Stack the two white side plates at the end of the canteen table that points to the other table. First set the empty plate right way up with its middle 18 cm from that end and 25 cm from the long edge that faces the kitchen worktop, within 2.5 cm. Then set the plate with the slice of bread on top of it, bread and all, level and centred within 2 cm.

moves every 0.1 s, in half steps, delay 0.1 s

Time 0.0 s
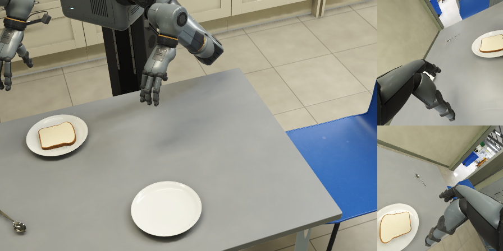C542 R364742581500600500456500410096t517487622i529606624m506607625r482607621e316706669 L467756579500600499545501590096t517513622i529394623m506393625r482393621e508773654

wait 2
Lr501511502
Lr504542495
Lr505563468
Lr504553450
Lr501526455
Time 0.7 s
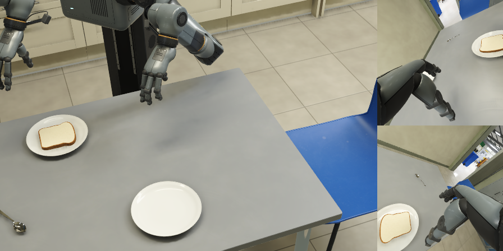C542 R364742581500600500456500410096t517487622i529606624m506607625r482607621e316706669 L467756579500600499545501590096t517513622i529394623m506393625r486435615e508773654

hold
hold
L500500500500502500500r500499495
L500504494502508499500t500494502i499506501m500506500e513486501
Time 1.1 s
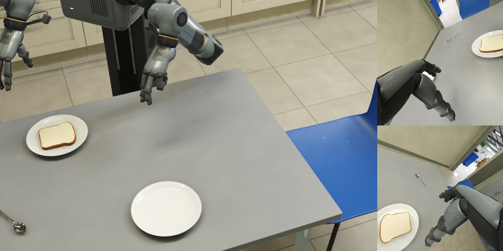C542 R364742581500600500456500410096t517487622i529606624m506607625r482607621e316706669 L467756579500600499545501590096t517513622i529394623m506393625r487461571e508773654

L503506487504518499500t500489502i499511501m500512500e523472500
L504512478507534496500t500488502i499511501m500512500e517470487
L502518468509546495500t500488500i499512500m500512500e509468473
L502522462511552493500t500490500i499512500m500512500e516450469
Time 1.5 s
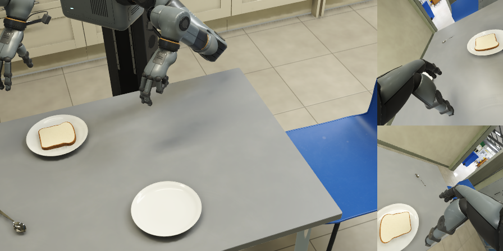C542 R364742581500600500456500410096t517487622i529606624m506607625r482607621e316706669 L467757577502600502557497582083t517503624i528404625m506403625r487460567e512768653

L502522462510556489500t500491500i499511500m500512500e513444465
L503522464508556490500t500489500i499511500m500512500e501452458
L501522465505556488500t500490500i499511500m500512500e489462453
L498522463505556488500t500491500i499512500m500512500e492452455
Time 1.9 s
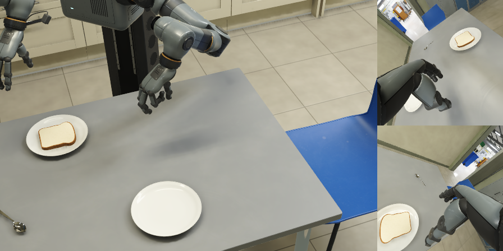C542 R364742581500600500456500410096t517487622i529606624m506607625r482607621e316706669 L468762569511599508584486552057t517491624i527418625m506417625r487460567e513758645

L498522463503556487500t500491500i499512500m500512500e492444455
L500522463501556487500t500491500i499506500m500505500e484452457
L499522465501556487500t500490500i500504500m500505500e480452458
L499522465498556486500t500493499i500506499m500505499r500500499e473460455
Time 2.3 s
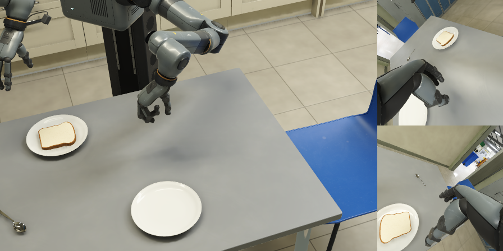C542 R364742581500600500456500410096t517487622i529606624m506607625r482607621e316706669 L468767561524597503596476513032t517480624i525432625m506431625r487460567e511747635

L499522465496556486500t500499500i500502500m500502500r500501500e473464460
L497522466496556486500t500496499i500502499m500502499r500501500e467480463
L499522467494556487500t500499500i500498500m500499500r500500501e468484467
L497524468492556488500e472486472
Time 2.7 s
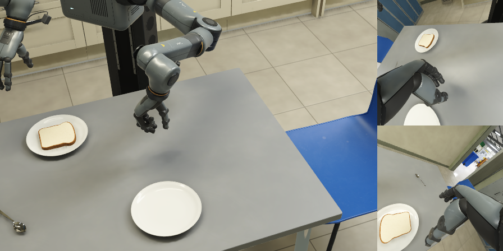C542 R364742581500600500456500410096t517487622i529606624m506607625r482607621e316706669 L469772553533594491590466474023t517474624i525435625m506434624r487460567e505740626

L499522467491556488500r500499500e473494476
L498524469491556488500e474504480
L500524469491556490500e480502487
L500524469489556490500
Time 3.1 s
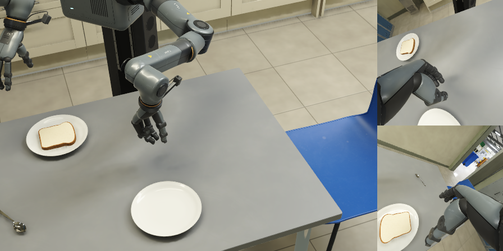C542 R364742581500600500456500410096t517487622i529606624m506607625r482607621e316706669 L468778544533589469565455439023t517473624i525434624m506434624r487459567e497739620

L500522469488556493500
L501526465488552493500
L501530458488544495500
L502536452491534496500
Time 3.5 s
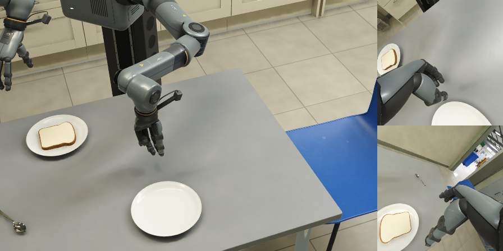C542 R364742581500600500456500410096t517487622i529606624m506607625r482607621e316706669 L468782537523585453538448424023t517473624i525434624m506434624r487459567e495740619

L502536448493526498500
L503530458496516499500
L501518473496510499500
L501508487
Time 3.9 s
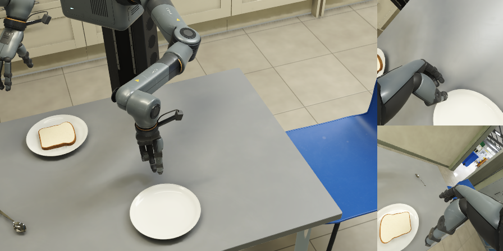C542 R364742580500600500456500410096t517487622i529606624m506607625r482607621e316706669 L469790526514582445520443420023t517473624i525434624m506434624r487459567e487742615

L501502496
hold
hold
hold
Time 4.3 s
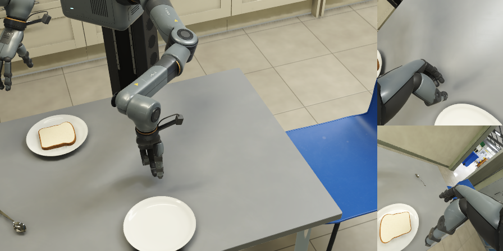C542 R364742581500600500456500410096t517487622i529606624m506607625r482607621e316706669 L469791524514582444519442421023t517473624i525434624m506434624r487459567e487742614

L500486500
L501470502
L500456506502492501500
L499452513507482502500
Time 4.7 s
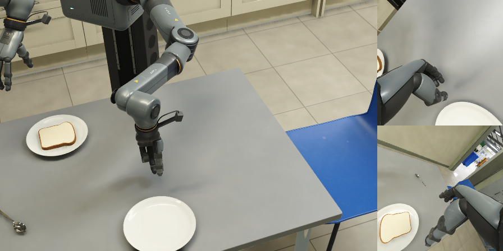C542 R364742581500600500456500410096t517487622i529606624m506607625r482607621e316706669 L469785525515582445521443421023t517473624i525434624m506434624r487459567e487740614

L498466523511468503500
L498484532514456507500
L499496534517448508500
L499500534517446510500
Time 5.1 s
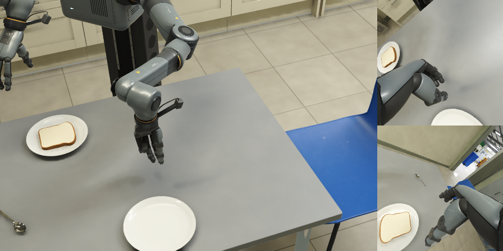C542 R364742581500600500456500410096t517487622i529606624m506607625r482607621e316706669 L469781530524587456543450424023t517473624i525434624m506434624r487459567e487739614

L496502530515444510500
L496500524514444513500
L496500518512444515500
L497502513510444516500
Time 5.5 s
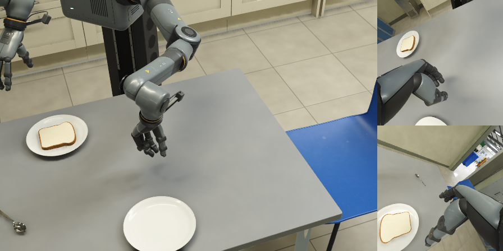C542 R364742581500600500456500410096t517487622i529606624m506607625r482607621e316706669 L468781537529594480578465448023t517473624i525434624m506434624r487459567e489741615

L497502505509444516500
L495502497507446517500
L495502491505446517500e517502510
L498502484503444518500
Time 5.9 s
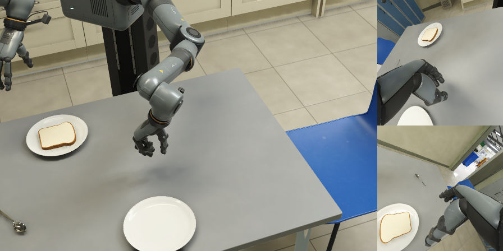C542 R364742581500600500456500410096t517487622i529606624m506607625r482607621e316706669 L467782538523597495595476478023t517473624i525434624m506434624r487459567e491742617

L500500475501444518500
L502502468499446519500
L502502462496446518500
L505502455495444518500
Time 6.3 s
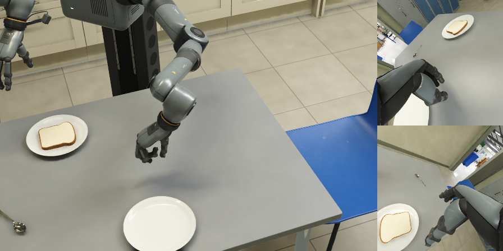C542 R364742581500600500456500410096t517487622i529606624m506607625r482607621e316706669 L467782532510600502598490519023t517473624i525434624m506434624r487459567e494743619

L505502451492444517500
L508504446490446515500
L509504440490446515500
L510504437487444514500
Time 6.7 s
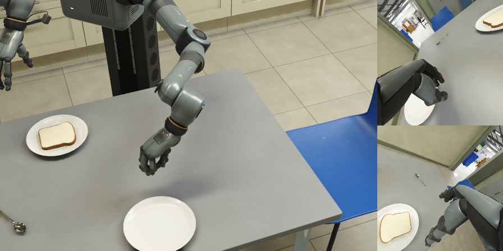C542 R364742581500600500456500410096t517487622i529606624m506607625r482607621e316706669 L468783521497600498582504557023t517473624i525434624m506434624r487459567e496746621

L509502435485444512500
L509502435484446510500
L507506442484446509500
L504510453483450507500
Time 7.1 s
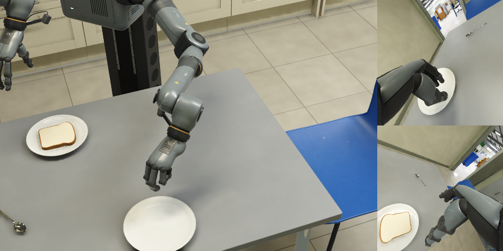C542 R364742581500600500456500410096t517487622i529606624m506607625r482607621e316706669 L470783507490598486552517584023t517473624i525434624m506434624r487459567e494749621

L500512469485456504500
L495514483486460502500
L494518491488464501500
L494520491488466501500
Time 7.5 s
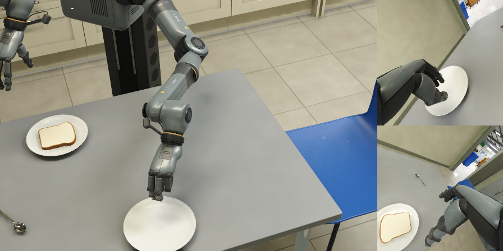C542 R364742581500600500456500410096t517487622i529606624m506607625r482607621e316706669 L470786501493596473522528594023t517473624i525434624m506434624r487459567e494755624

L495520491488466501500
L494516491487470499500
L496512493491476498500
L497508495494484500500
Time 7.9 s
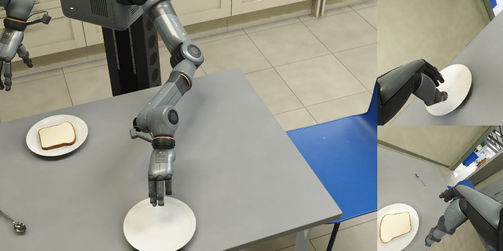C542 R364742580500600500456500410096t517487622i529606624m506607625r482607621e316706669 L469789498500593464500536593023t517473624i525434624m506434624r487459567e490763625

hold
hold
hold
hold
L500504500
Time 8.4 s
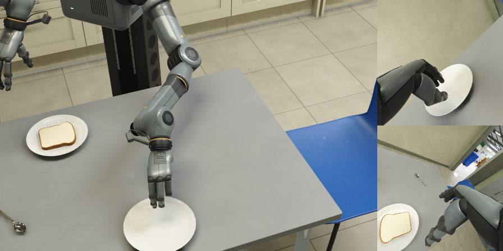C542 R364742581500600500456500410096t517487622i529606624m506607625r482607621e316706669 L469790498502593462495538593023t517473624i525434624m506434624r487459567e488765626

L502508499500498500500
L500510500
L500510500
L500510500
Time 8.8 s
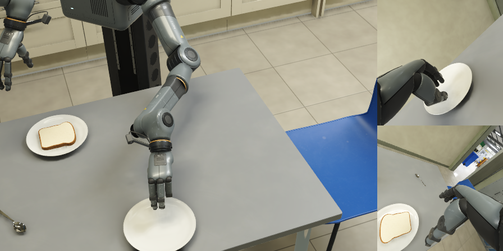C542 R364742581500600500456500410096t517487622i529606624m506607625r482607621e316706669 L469791498502593462494538592023t517473624i525434624m506434624r487459567e487765626

L502510499
L502510499e504496499
L500510500e504496499
L500508500
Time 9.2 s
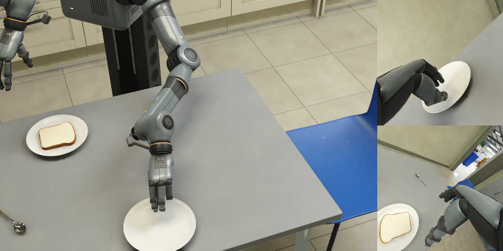C542 R364742580500600500456500410096t517487622i529606624m506607625r482607621e316706669 L469794497502593462494538592023t517473624i525434624m506434624r487459567e487765626

L500510500
L499510498
L499510498
L502508499
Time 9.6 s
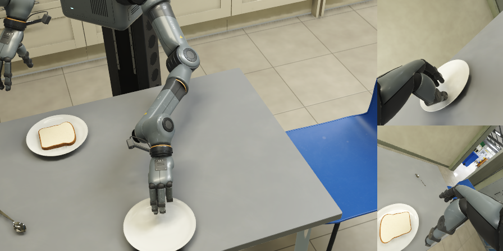C542 R364742581500600500456500410096t517487622i529606624m506607625r482607621e316706669 L469796497502593462494538592022t517473624i525434624m506434624r487459567e487766626

L502510499
L502512499t499502500
L500514500
L500500500t499505501
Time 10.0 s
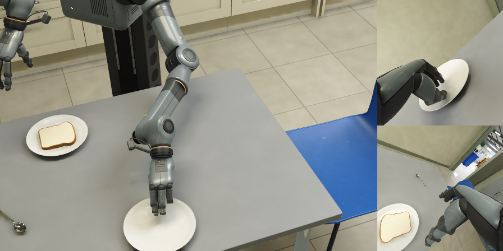C542 R364742581500600500456500410096t517487622i529606624m506607625r482607621e316706669 L469797497502593462494538592019t517469623i525434624m506434624r487459567e486766625

hold
Lt499506501
Lt499505501
Lt499506501
hold
L502502501t500506501
L505504511
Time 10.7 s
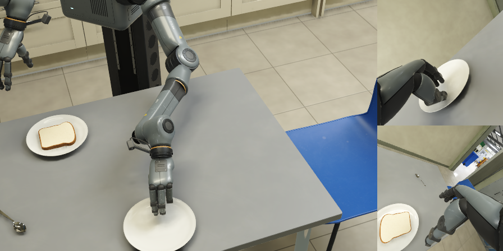C542 R364742581500600500456500410096t517487622i529606624m506607625r482607621e316706669 L469797497502593462494538592022t517472623i525434624m506434624r487459567e486766625

L510504522
L517504539
L522504552t499506501
L527504561
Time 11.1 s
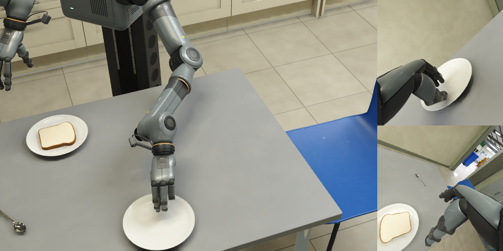C542 R364742581500600500456500410096t517487622i529606624m506607625r482607621e316706669 L471797503502593462494538592022t517472623i525434624m506434624r487459567e493768632

L527504563t499507501
L525504564
L525504562
L526504559
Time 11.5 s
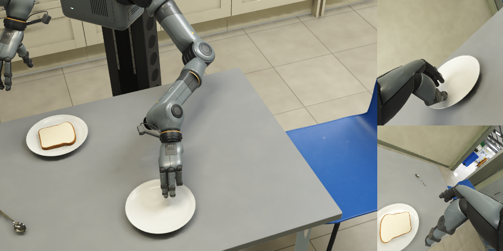C542 R364742581500600500456500410096t517487622i529606624m506607625r482607621e316706669 L477797516502592462495538592022t517473623i525434624m506434624r487459567e504770644

L525504555t498506501
L518504543e529496540
L512504528e519494526
L506506513
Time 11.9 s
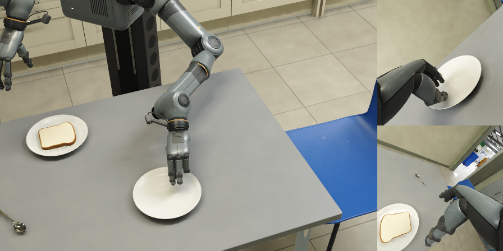C542 R364742581500600500456500410096t517487622i529606624m506607625r482607621e316706669 L481796526502593462495538592023t517473624i525434624m506434624r487459567e510770652

L503506505
hold
hold
L501492502
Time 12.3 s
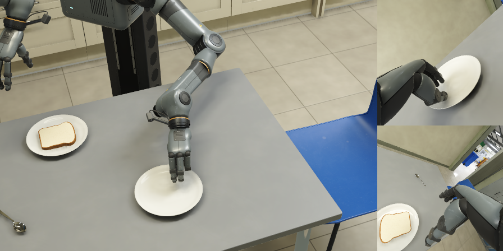C542 R364742581500600500456500410096t517487622i529606624m506607625r482607621e316706669 L481797527502593462495538592023t517473624i525434624m506434624r487459567e510770652

L500478500
L500454500500502500500t499503500
L500440500502506499500t501497499
L499446502506516500500t501495499
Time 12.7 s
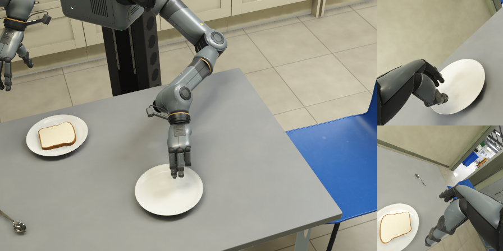C542 R364742580500600500456500410096t517487622i529606624m506607625r482607621e316706669 L481790527502593463496537593028t516478624i525434624m506434624r487459567e511767652

L497464503512530499500
L497482503516544498500
L495492503520552497500
L493496504522554496500
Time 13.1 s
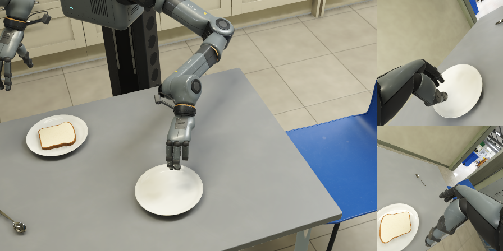C542 R364742581500600500456500410096t517487622i529606624m506607625r482607621e316706669 L481784528495596473520528594023t517474623i525434624m506434624r487459567e518754649

L493494504521554494500
L491498505519556493500
L486498504518556491500
L485498504517556487500
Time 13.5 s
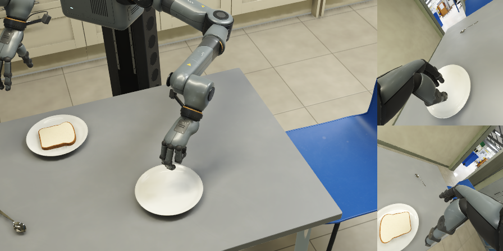C542 R364742581500600500456500410096t517487622i529606624m506607625r482607621e315706669 L479784530494599492561510578023t517474623i525434624m506434624r487459567e515742639

L485498504515556486500
L485498506512556484500
L484498510512556482500
L481498522509556481500
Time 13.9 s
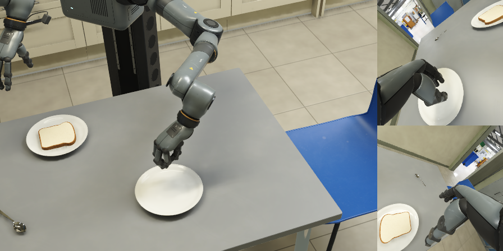C542 R364742581500600500456500410096t517487622i529606624m506607625r482607621e316706669 L476783531504600502588495547023t517474623i525434624m506434624r487459567e504742627

L480500532507556481500
L480500534507556479500
L481498528504556478500
L483498521501554479500
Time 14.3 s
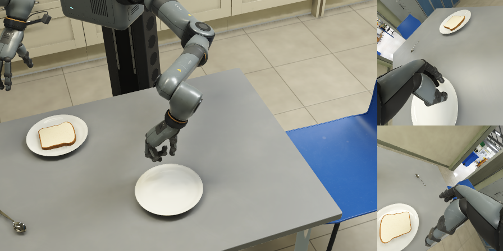C542 R364742581500600500456500410096t517487622i529606624m506607625r482607621e316706669 L473783537519598502598481512023t517474623i525434624m506434624r487459567e500741623

L485500514499554480500
L488500508499554480500
L487500499496554478500
L485502492492556479500
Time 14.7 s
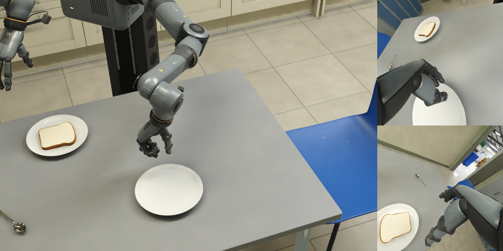C542 R364742581500600500456500410096t517487622i529606624m506607625r482607621e316706669 L470783539534593488588464469023t517474623i525434624m506434624r487459567e494740618

L486502487491556482500
L486502487490554484500
L483506490488552485500
L476516504486546487500
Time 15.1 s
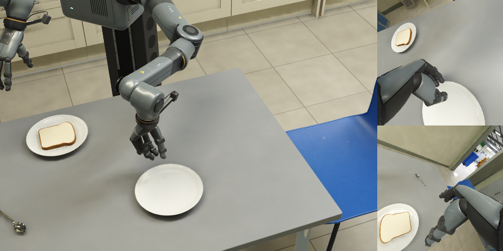C542 R364742581500600500456500410096t517487622i529606624m506607625r482607621e316706669 L467784535537587466563450441023t517474623i525434624m506434624r487459567e491740616

L472526518489540490500
L477526521492528494500
L482520517495516497500
L490512509498508499500
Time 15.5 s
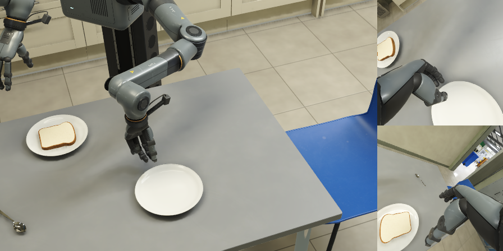C542 R364742581500600500456500410096t517487622i529606624m506607625r482607621e316706669 L462789539532582453546443432023t517474623i525434624m506434624r487459567e495742619

hold
hold
hold
L500502500
L500506500
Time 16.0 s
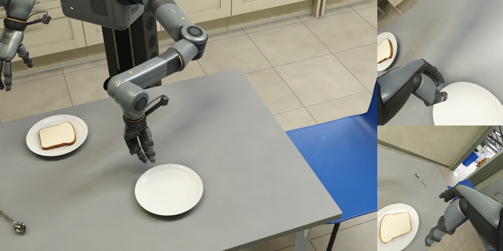C542 R364742581500600500456500410096t517487622i529606624m506607625r482607621e316706669 L461789539532582453545443431023t517474623i525434624m506434624r487459567e495742619

L501508498502500501500
L501510498
L501510498
L501510498
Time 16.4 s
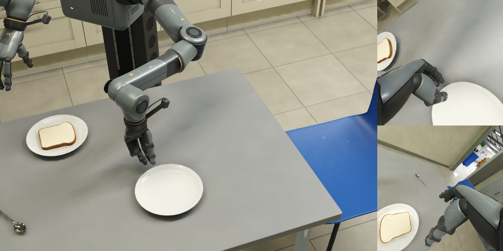C542 R364742580500600500456500410096t517487622i529606624m506607625r482607621e316706669 L461791538531583454546444431023t517474623i525434624m506434624r487459567e494743619

L501508498502500501500
L499508498
L499510498502500501500
L499510498
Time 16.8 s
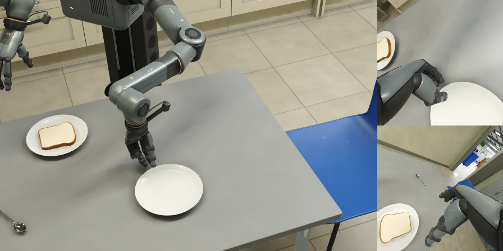C542 R364742581500600500456500410096t517487622i529606624m506607625r482607621e316706669 L461793538531584455546445430023t517474623i525434624m506434624r487459567e493744619

L501508498501500502500
L501508498
L502510499502500501500
L502510499
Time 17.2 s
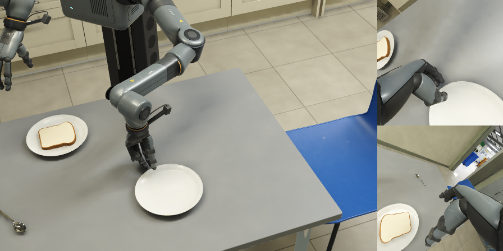C542 R364742581500600500456500410096t517487622i529606624m506607625r482607621e316706669 L462796537530584455547446430023t517474623i525434624m506434624r487459567e492745618

L499510498
L499510498
L500510500
L501510502
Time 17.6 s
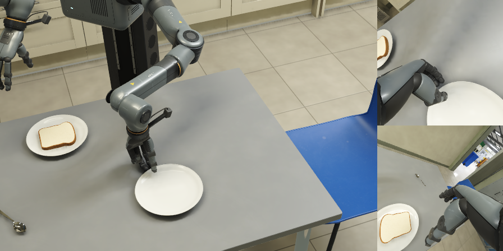C542 R364742581500600500456500410096t517487622i529606624m506607625r482607621e316706669 L462798537530585456547447429023t517474623i525434624m506434624r487459567e491745618

L500510500
L500500500
hold
Lm500498501
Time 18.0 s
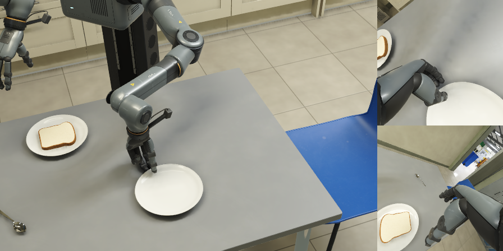C542 R364742581500600500456500410096t517487622i529606624m506607625r482607621e316706669 L462798537529585456547447429023t517474623i525434624m506434624r487459567e491746618

Lm500499501
hold
L500500500
hold
L504500493m500499500
L509502487
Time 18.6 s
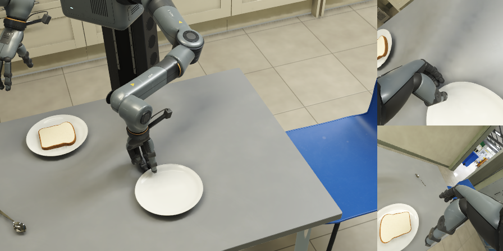C542 R364742581500600500456500410096t517487622i529606624m506607625r482607621e316706669 L462798537529585456547447429023t517473623i525434624m506434625r487459567e492746618

L510502485m500499500
L510502485
L509502487
L506502490
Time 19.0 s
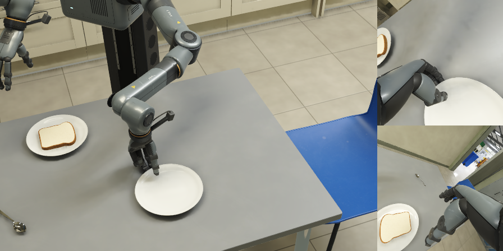C542 R364742581500600500456500410096t517487622i529606624m506607625r482607621e316706669 L464798534529585456547447429023t517473623i525434624m506434625r487459567e489745617

hold
hold
hold
L501502498500498500500t500495500i500504500m500505500
L503502497
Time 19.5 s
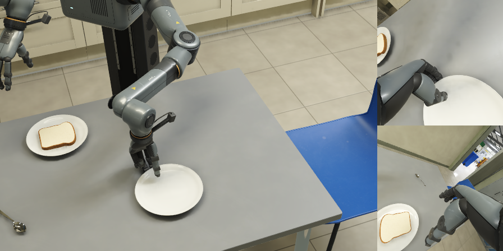C542 R364742581500600500456500410096t517487622i529606624m506607625r482607621e316706669 L464798533529585456547447429023t517473623i525434624m506434625r487459567e488745616

L503502495502500499500i500499500m500505500
L503500495t500496500i500498500m500499500
Lt500496500
L502500499t500496500
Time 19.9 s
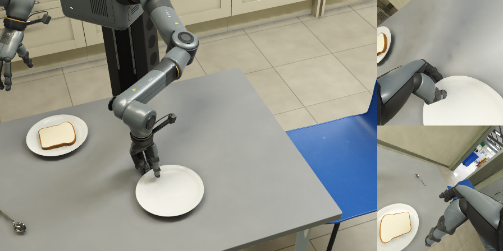C542 R364742581500600500456500410096t517487622i529606624m506607625r482607621e316706669 L465799532529585457547448429015t517468623i525435624m506437625r487459567e487745616

L502500499t500496500
L502500499498500501500t500496500
L500498500493500496500t500496500
L499496502485500490500t500496500
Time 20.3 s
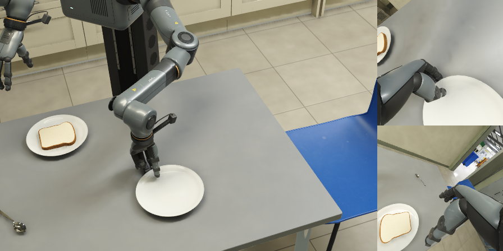C542 R364742581500600500456500410096t517487622i529606624m506607625r482607621e316706669 L465798532530585456547447429011t517463624i525434624m506435625r487459567e488745616

L497496505477500485500t500496500
L497494505473500483500t500499500m500501500
L497494505470500479500t501493497i500505499m500505498r500500499
L497494505470500479500t502482491i499511497m500511495r500500497
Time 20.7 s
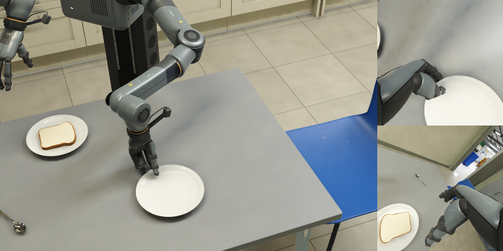C542 R364742581500600500456500410096t517487622i529606624m506607625r482607621e316706669 L465797532537574445541433438008t517459624i525433625m506435625r487459567e493746619

L497492505470500481500t504471484i499517494m500517492
L497490505470500481500t504474485i499515495m500515493r500500497
L495490505470500479500i499514495r500500497
L498490507470500479500r500500497
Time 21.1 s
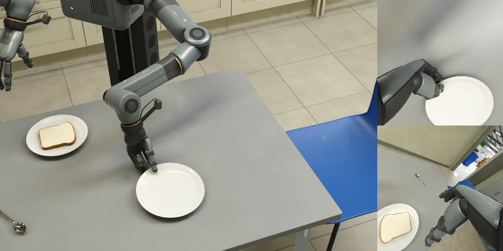C542 R364742580500600500456500410096t517487622i529606624m506607625r482607621e316706669 L465795533547554430530416455000t517452620i525438623m506439623r487459564e499746623

L497490505470502479500i499514495r500500497
L497488505470500479500t505474485r500500497
L497478505468500480500
L497468505470500481500t505472483i499513495r500499497
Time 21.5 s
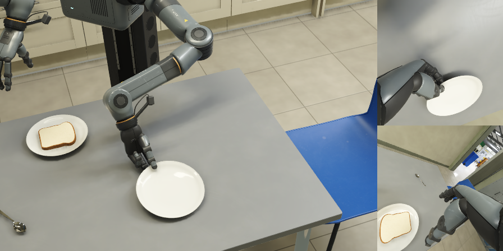C542 R364742580500600500456500410096t517487622i529606624m506607625r482607621e316706669 L464793533554529421516404475000t517454621i525439623m506439623r487459560e501747625

L497460503477500485500
L499464502485500490500
L500476500r500499499
hold
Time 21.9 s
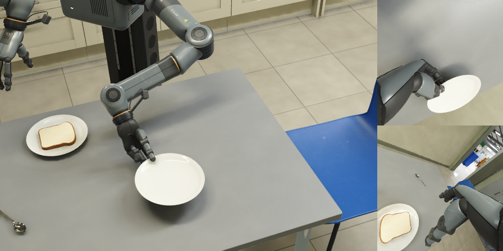C542 R364742580500600500456500410096t517487622i529606624m506607625r482607621e316706669 L464785534555511417506401491000t517455621i525439623m506439623r487458557e501746625

L500496500498500499500
hold
L501498504
L504498514498494499500
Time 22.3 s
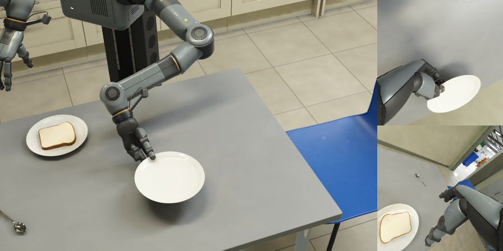C542 R364742580500600500456500410096t517487622i529606624m506607625r482607621e316706669 L464784534556510417505400492000t517455621i525439623m506439623r486458557e502746625

L509498525498488499500
L519496547498478499500
L528496565498468499500
L534496580497460497500
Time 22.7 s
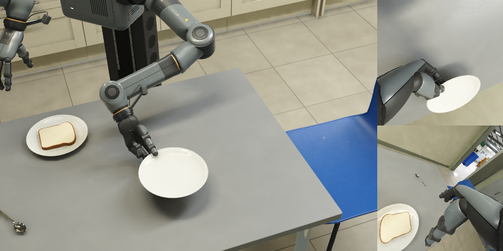C542 R364742580500600500456500410096t517487622i529606624m506607625r482607621e316706669 L466784539563509423506400493000t517455621i525439623m506439623r486458557e503746626

L538496587497454497500
L539496589498452499500
L541496590499452498500e517498516
L541496590499454498500e522468511
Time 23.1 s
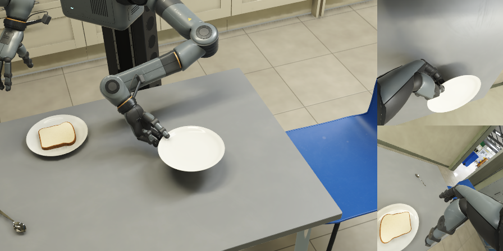C542 R364742580500600500456500410096t517487622i529606624m506607625r482607621e316706669 L474784558583509445508400495000t517455621i525439623m506439623r486458557e506747630

L540494589498454499500e524432504
L542496588499452498500e521414503
L544496587499452498500t506471483e519414507
Re500502500 L541498582500456500500e519432516
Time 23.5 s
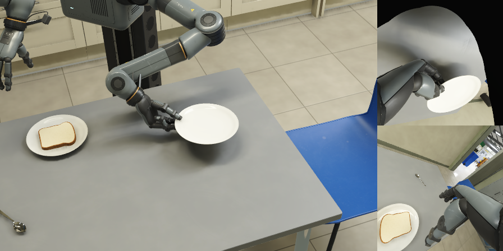C542 R364742580500600500456500410096t517487622i529606624m506607625r482607621e316706669 L484783578597509475509400498000t517455621i525439623m506439623r486458557e511735631

L536502573501460502500e518452522
L527510555500470506500
L518518535499480513500
L511520518501490518500
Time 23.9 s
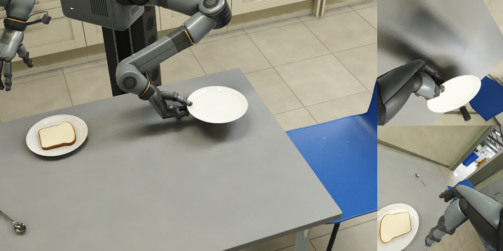C542 R364742581500600500456500410096t517487622i529606624m506607625r482607621e316707669 L491785594599512502512401501000t517455621i525439623m506439623r486458557e514723636

L506522507499496521500
L504520501498500523500
L504518501499500527500
L505512503498500530500
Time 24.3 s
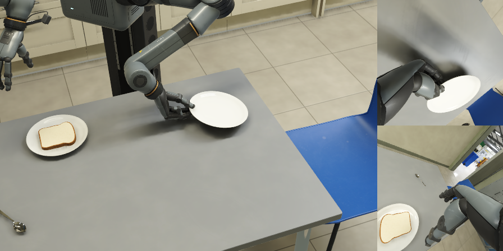C542 R364742580500600500456500410096t517487622i529606624m506607625r482607621e316707669 L493790596596528506528404502000t517455621i525439623m506439623r486458557e516716640

L505510503498500532500
L506508500497500534500
L506506500497500536500
L507506502497500536500
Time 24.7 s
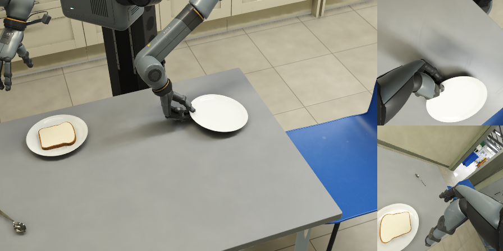C542 R364742580500600500456500410096t517487622i529606624m506607625r482607621e316707669 L493794596585553505553415504000t517453621i525439623m506440623r486458557e516699649

L509510502498500538500
L508510500497500536500
L506506500498500530500
L504504501497498521500
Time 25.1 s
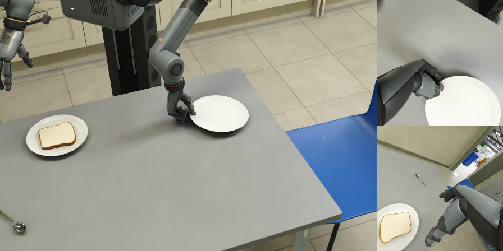C542 R364742581500600500456500410096t517487622i529606624m506607625r482607621e316707669 L494796596570572504572430505000t517451620i525438624m506439623r486458557e514692654

L504502501500498515500t505476485i499515494
hold
L500500500501500502500
hold
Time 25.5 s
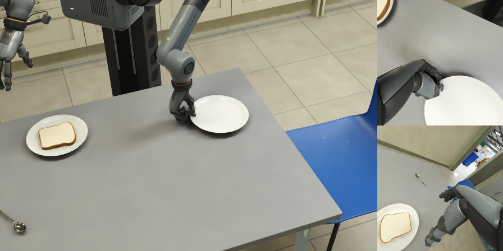C542 R364742581500600500456500410096t517487622i529606624m506607625r482607621e316707669 L495797596561579504579439506000t517451620i525438624m506439624r486458557e514689656

hold
R489500507 L500498500501500502500t504482490i499512496m500512495
R479500516 L498498501t501494497i500504499m500504498
R472498520 L498498501501500502500t500501500i500499500m500499500
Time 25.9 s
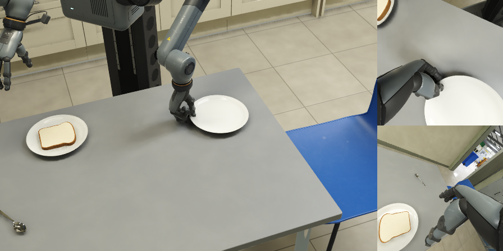C542 R362742582500600500456500410096t517487622i529606624m506607625r482607621e314707670 L494797596560580504580440505000t517451620i525437624m506439624r486458557e514689656

R467498523 L496498501501500502500t500501500i500499500
R464500526 L496498501499500502500t500502500i500499500m500499500
R460500527 L494498502499500502500t500502500i500498500m500498500
R458498530 L492496500t500509501i501494500m500495500r500501502
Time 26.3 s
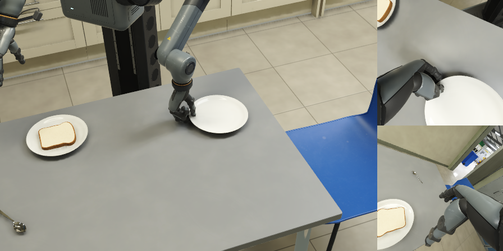C542 R356742587500600500456500410096t517487622i529606623m506607625r482607621e309707675 L494797596559581504581441505001t517453620i525435624m506436624r486458557e514689656

R456498530 L487494499501500502500t500515503i501493500m500494500r500501505
R456500530 L485492498t500515503i501493500m500494500r500502506
R457500532 L483488498t500511502i500497500m500498500r500501506
R455500533 L485482500t500507501i500501500m500502500r500501505
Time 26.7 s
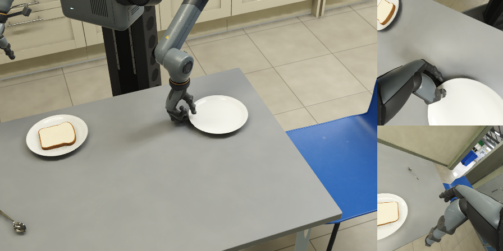C542 R345742594500600500456500410096t517487622i529606623m506607625r482607621e300708685 L491796596558582504581442505024t517469623i526427624m506429625r487460563e514689656

R454500531 L486476502i500504500m500504500
R458500530 L476466502500506500500i499505500r500500502
R460500527 L459458503500512500500i500505500
R464500526 L431466504501526502500r500500501
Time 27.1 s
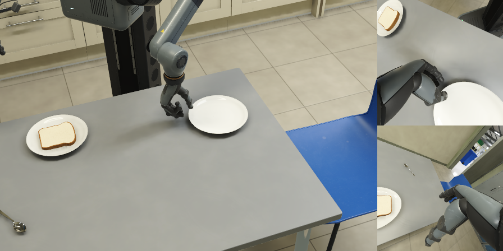C542 R336742600500600500456500410096t517487622i529606623m506607625r482607621e294708694 L485789596558582501582442502023t517472623i525432624m506433625r487460566e513688658

R467500523 L403482510501542502500
R470500520 L385492512500552500500
R477500514 L378496514500554500500
R488500508 L375498513500556500500
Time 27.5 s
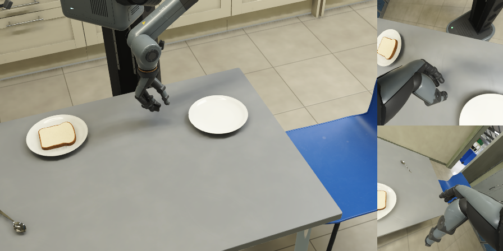C542 R330742605500600500456500410096t517487622i529606623m506607625r482607621e291709699 L465786598556582484578442477022t517472623i525434624m506433625r487460567e515693653

R495500503 L375498513500556500500
R500500500 L375500513501556502500
L375498513501558502500
L374498515500558500500
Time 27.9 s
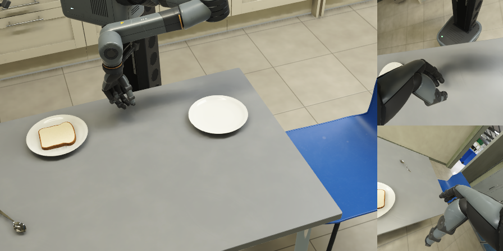C542 R329742605500600500456500410096t517487622i529606623m506607625r482607621e291709701 L438786600544582463562443447022t517472623i525434624m506433625r487460567e513718635

L372498516500558500500
L374498515500556500500
L376500515501556502500
L379502514501554502500
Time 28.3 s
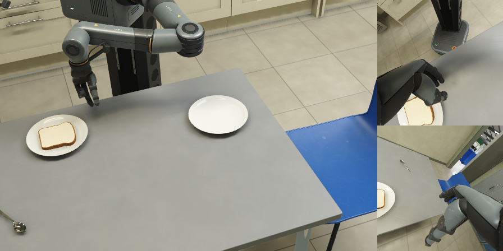C542 R329742605500600500456500410096t517487622i529606623m506607625r482607621e291709701 L410785602525582448534442426022t517472623i525434624m506433625r487460567e493738617

L388508514501548502500
L404518511500536500500
L422526511500524500500
L446524506501516502500
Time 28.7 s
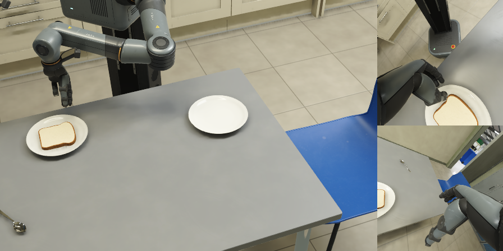C542 R329742605500600500456500410096t517487622i529606623m506607625r482607621e291709701 L385789604507582443508443419022t517472623i525434624m506433625r487460567e466746609

L468516504
L486508502
L496502501500502500500
hold
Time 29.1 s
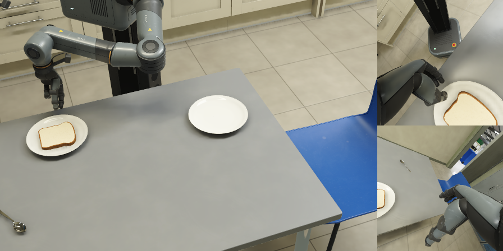C542 R329742605500600500456500410096t517487622i529606623m506607625r482607621e291709701 L380791605505582443506443418022t517472623i525434624m506433625r487460567e462747609

hold
L501506498501500502500
L503514495502500501500
L505524495504500501500
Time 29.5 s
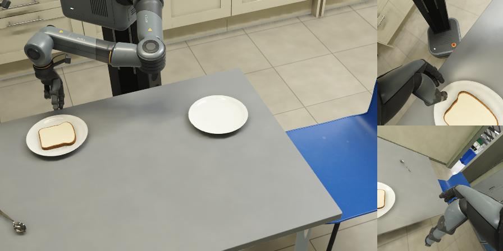C542 R329742605500600500456500410096t517487622i529606623m506607625r482607621e291709701 L380792604504582443505443418022t517472623i525434624m506433625r487460567e463747609

L504530493506498500500
L504530493506500500500
L504524493504500501500
L504514491
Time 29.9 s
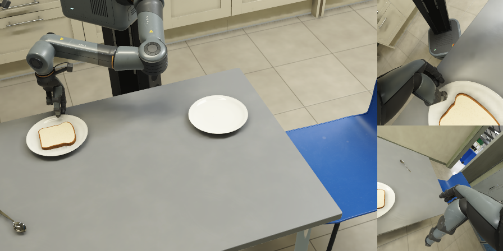C542 R329742605500600500456500410096t517487622i529606623m506607625r482607621e291709701 L381798603504585447506447415022t517472623i525434624m506433625r487460567e464750610

L503508487
L502504483
L501504481
L501504481
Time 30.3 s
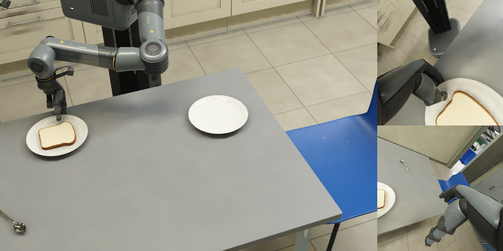C542 R329742605500600500456500410096t517487622i529606623m506607625r482607621e291709701 L381799600504585447506447415021t517472623i525434624m506434624r487460567e465749610

L500504485
Li500499500
L501504496i500499501m500498501
hold
Li500499501
Lt500498500m500502500
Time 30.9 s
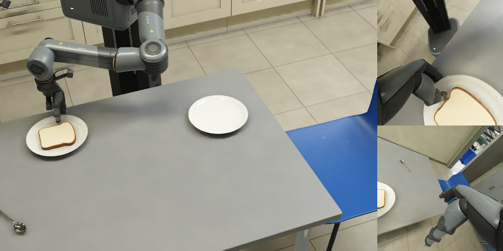C542 R329742605500600500456500410096t517487622i529606623m506607625r482607621e291709701 L381799598503585447506447415021t517472623i525434625m506434625r487460567e464749610

L501504496t500496500i500499500m500505500
L500504494502500499500
L502504493t500496500m500502500
L502502493t500496500m500499499
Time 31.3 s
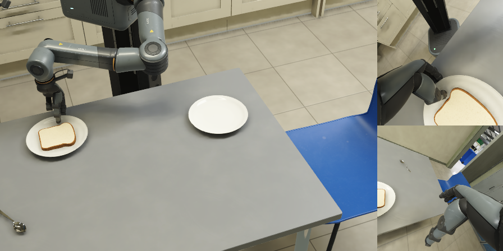C542 R329742605500600500456500410096t517487622i529606623m506607625r482607621e291709701 L381799597504586448506448415015t517469623i525436624m506437625r487460567e464749610

hold
Lt500496500m500499500
L499502498t500496500
R500500500 L499502498498500499500
L500500500489500499500t500496500
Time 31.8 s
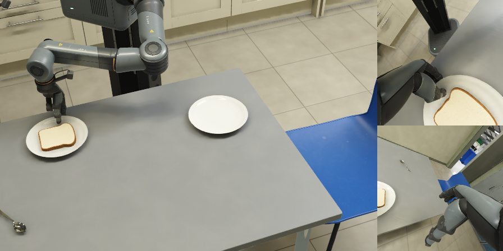C542 R329742605500600500456500410096t517487622i529606623m506607625r482607621e291709701 L382799597504586448506448415012t517464623i525435624m506436625r487460567e464749610

L501498502481500499500
L501498502472500497500t500497500
L501496504466500497500t500497500
L500496506464500497500t500493497i500505499m500504498r500500499
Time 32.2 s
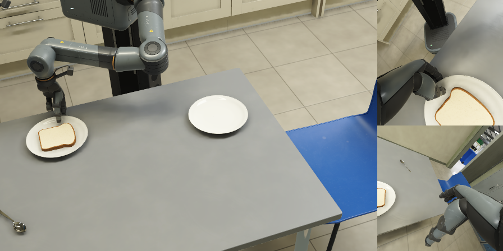C542 R329742605500600500456500410096t517487622i529606623m506607625r482607621e291709701 L382798597505579438505438422009t517460623i525434625m506436625r487460567e464749610

L500496506462500498500t502482492i499511497m500510496r500500497
L500494506462500498500t504472485i499516495m500516493
L500490506462500498500t504474485i499515494m500515493r500500497
L498488507464502497500i499515494m500515493r500500497
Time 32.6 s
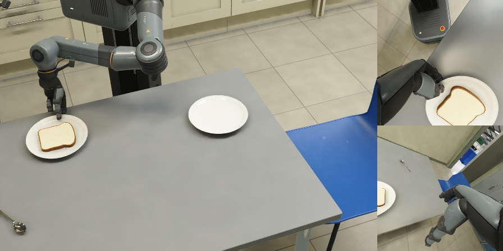C542 R329742605500600500456500410096t517487622i529606623m506607625r482607621e291709701 L382796598506556418504417444000t517453621i525438624m506440623r487460564e462748609

L500488506464502497500t505474485r500500497
L500490506464500497500r500500497
L500488506463500500500t505473484i499514495r500500497
L500478506463500500500
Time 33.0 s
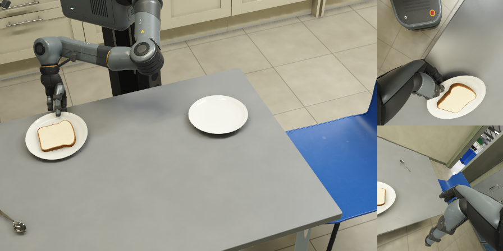C542 R329742605500600500456500410096t517487622i529606623m506607625r482607621e291709701 L382794598507536407502407464000t517454621i525439623m506440623r487460561e459748609

L500468506464500497500t505471483r500499498
L499462502472500497500
L499466502483500498500
L500478500i499513495r500499498
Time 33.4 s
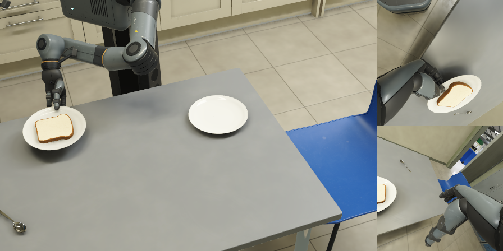C542 R329742605500600500456500410096t517487622i529606623m506607625r482607621e291709701 L381787599507513401501401487000t517455622i525439623m506440623r487459558e454747609

L502492499496500499500
hold
L501498502
L502498501496498501500
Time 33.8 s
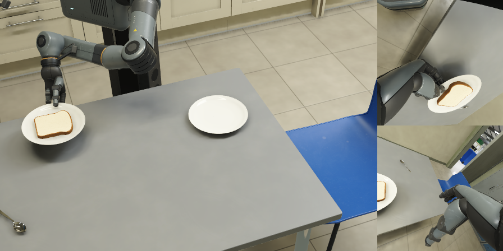C542 R329742605500600500456500410096t517487622i529606623m506607625r482607621e291709701 L381785599507510401500401490000t517455622i525439623m506440623r487458556e453746608

L513498501496494501500e499482496
L527498499496488499500e504466491
L551496499498478499500e511454489
L574496499498468499500e522446488
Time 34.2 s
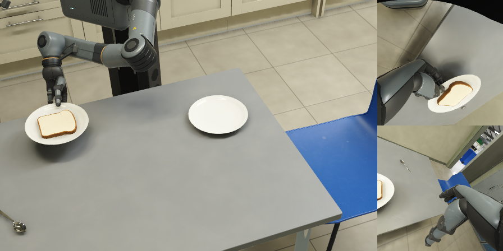C542 R329742605500600500456500410096t517487622i529606623m506607625r482607621e291708701 L386785599513509401501400491000t517455622i525439623m506440623r487458556e454740607

L592494496498460501500e528436490
L602494495498456501500e538436494
L606494494498454499500e539434498
Re500498500 L606494494498452499500e542430503
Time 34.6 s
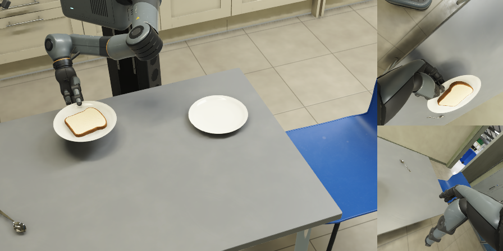C542 R329742605500600500456500410096t517487622i529606623m506607625r482607621e291708701 L407784598541509409504400492000t517455622i525439623m506440623r487458556e463726606

L606494494498452499500e543426507
L606494494498454499500e549432514
L606494492498454499500e551432519
L608494492498452499500e548438524
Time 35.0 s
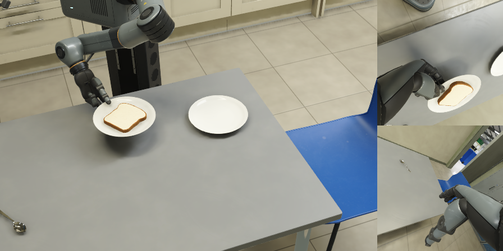C542 R329742605500600500456500410096t517487622i529606623m506607625r482607621e291708701 L428783598566509425506400494000t517455622i525439623m506440623r487458556e470715607

L608494492498452499500e564456528
L608494494500454500500e578480535
L610496493499454498500e579492539
L609494491499454498500
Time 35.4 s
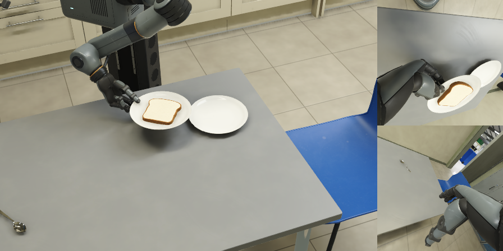C542 R329742605500600500456500410096t517487622i529606623m506607625r482607621e291708701 L451782597587509452508400496000t517455622i525439623m506440623r487458556e484706614

L608494492499454498500
L605494490498456499500t505470482i499512496r500499500
L601498491498458499500
L593500491500462500500
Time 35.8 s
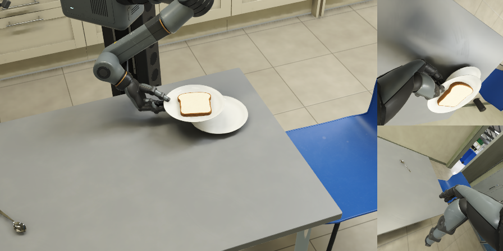C542 R329742605500600500456500410096t517487622i529606623m506607625r482607621e291708701 L475782596598510484510400499000t517455622i525439623m506440623r487458556e501705625

L569506496500472506500
L545514496499482511500
L522518498498492517500
L510520499499498521500
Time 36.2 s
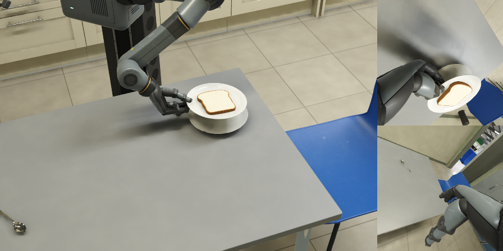C542 R329742605500600500456500410096t517487622i529606623m506607625r482607621e291708701 L491784596599516506516401502000t517455622i525439623m506440623r486457556e509705633

L502518501498502523500
L502516501497502526500
L504512501498500530500
L504508501498500532500
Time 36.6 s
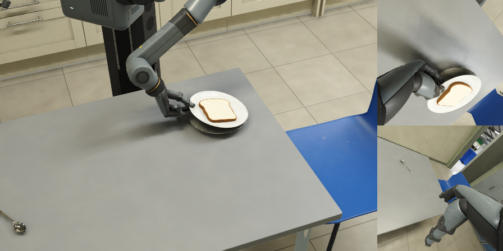C542 R329742605500600500456500410096t517487622i529606623m506607625r482607621e291708701 L492789596594534506534406503000t517455622i525439623m506440623r486457556e514705640

L505506503499500534500
L507506502497500536500
L508504500497500536500
L508504500497500536500
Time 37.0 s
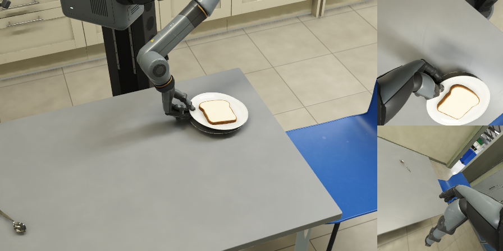C542 R329742605500600500456500410096t517487622i529606623m506607625r482607621e291708701 L493792596582557505557418504000t517453621i525439624m506440623r486457556e519705651

L506506500499500534500t505473484i499514495
L506506500498500530500
L504504501497500521500
L502502501499500513500
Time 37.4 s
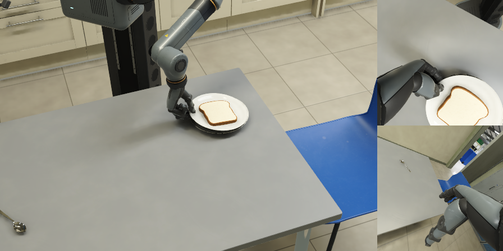C542 R329742605500600500456500410096t517487622i529606623m506607625r482607621e291708701 L494794596565576504576435505000t517451620i525438624m506440624r486457556e523705661

L502502501500500506500t505475485i499515494
hold
hold
L501498502502500499500
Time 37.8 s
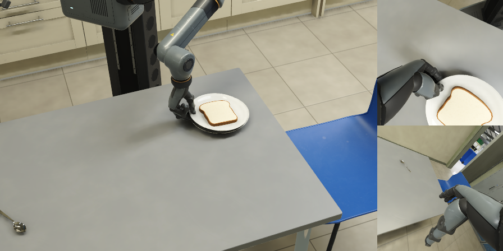C542 R329742605500600500456500410096t517487622i529606623m506607625r482607621e291708701 L494794596560580503580440506000t517451620i525438624m506439624r486457556e523706664

hold
hold
hold
L498500501501500502500t504482490i499512496m500512494
Lt501494497i500504499m500504498e503510503
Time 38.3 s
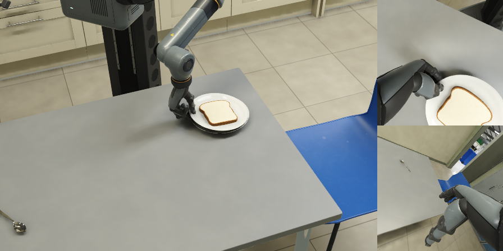C542 R329742605500600500456500410096t517487622i529606623m506607625r482607621e291708701 L494794596560580504580440505000t517451620i525438624m506439624r486457556e523706663

L498498501501500502500t500501500i500499500m500499500
L498498499t500501500i500499500m500499500
L496498499499500502500t500502500i500498500m500499500
L492500500t500502500i500498500m500498500
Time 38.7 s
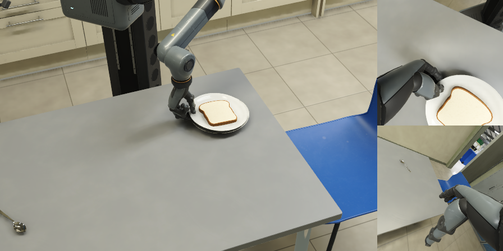C542 R329742605500600500456500410096t517487622i529606623m506607625r482607621e291708701 L494794596559580504580441505000t517453620i525436624m506437624r486457556e524707664

L492502500501500502500t500508501i501494500m500495500r500501502
L490502501501500502500t500520502i501486500m500488500r500501505
L487500499t500526503i502477500m500485500r500503507
L483494498t500527502i503473499m500482500r500502507
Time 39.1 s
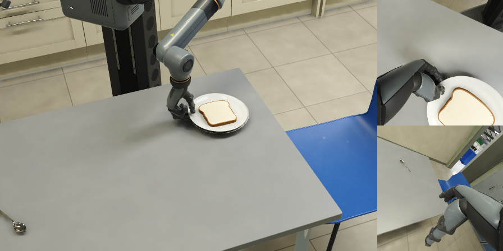C542 R329742605500600500456500410096t517487622i529606623m506607625r482607621e291708701 L492794596558581504581442505013t517461621i526430624m506432625r487458558e524707663

L481482499t500519501i501487500m500488500r500501505
L481472499t500511500i500499500m500495500r500500503
L475454499t500505500i499507501
L464434497i499507500m500501500r500500501
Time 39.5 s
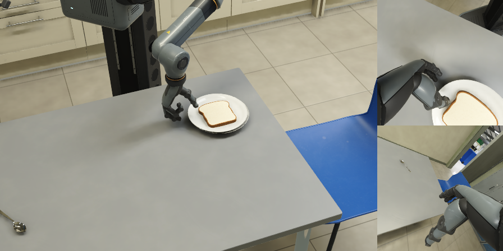C542 R329742605500600500456500410096t517487622i529606623m506607625r482607621e291708701 L488791595558581504581442505058t517487623i528409624m506415625r487460565e523707662

L454422498
L451418497t500501500i500502500
L460432498
L473452499
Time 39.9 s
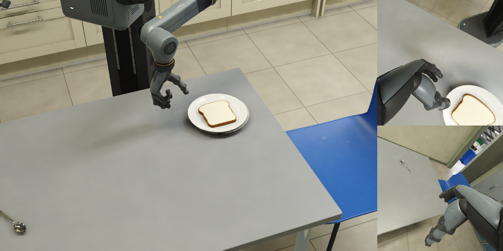C542 R329742605500600500456500410096t517487622i529606623m506607625r482607621e291708701 L478773595558581503581442505057t517490623i527416624m506416625r487460566e523706660

L487474497
L496492499
hold
hold
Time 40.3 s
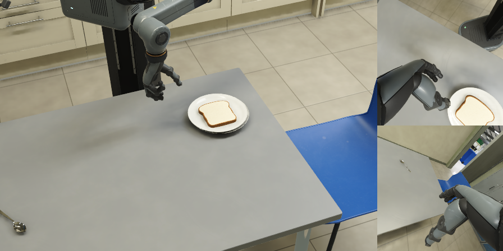C542 R329742605500600500456500410096t517487622i529606623m506607625r482607621e291708701 L475769595558581504581442505057t517490623i527416625m506416625r487460566e522705659

hold
hold
hold
hold
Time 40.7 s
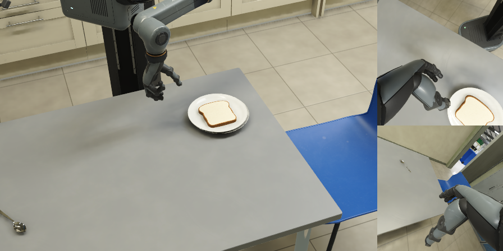C542 R329742605500600500456500410096t517487622i529606623m506607625r482607621e291708701 L475769595558581504581442505057t517490623i527416625m506416625r487460566e522705659

hold
hold
hold
hold
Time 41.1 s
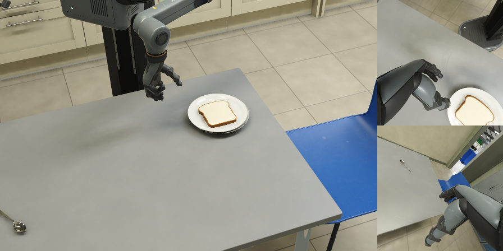C542 R329742605500600500456500410096t517487622i529606623m506607625r482607621e291708701 L476769595558581504581442505057t517490623i527416625m506416625r487460566e522705659

done
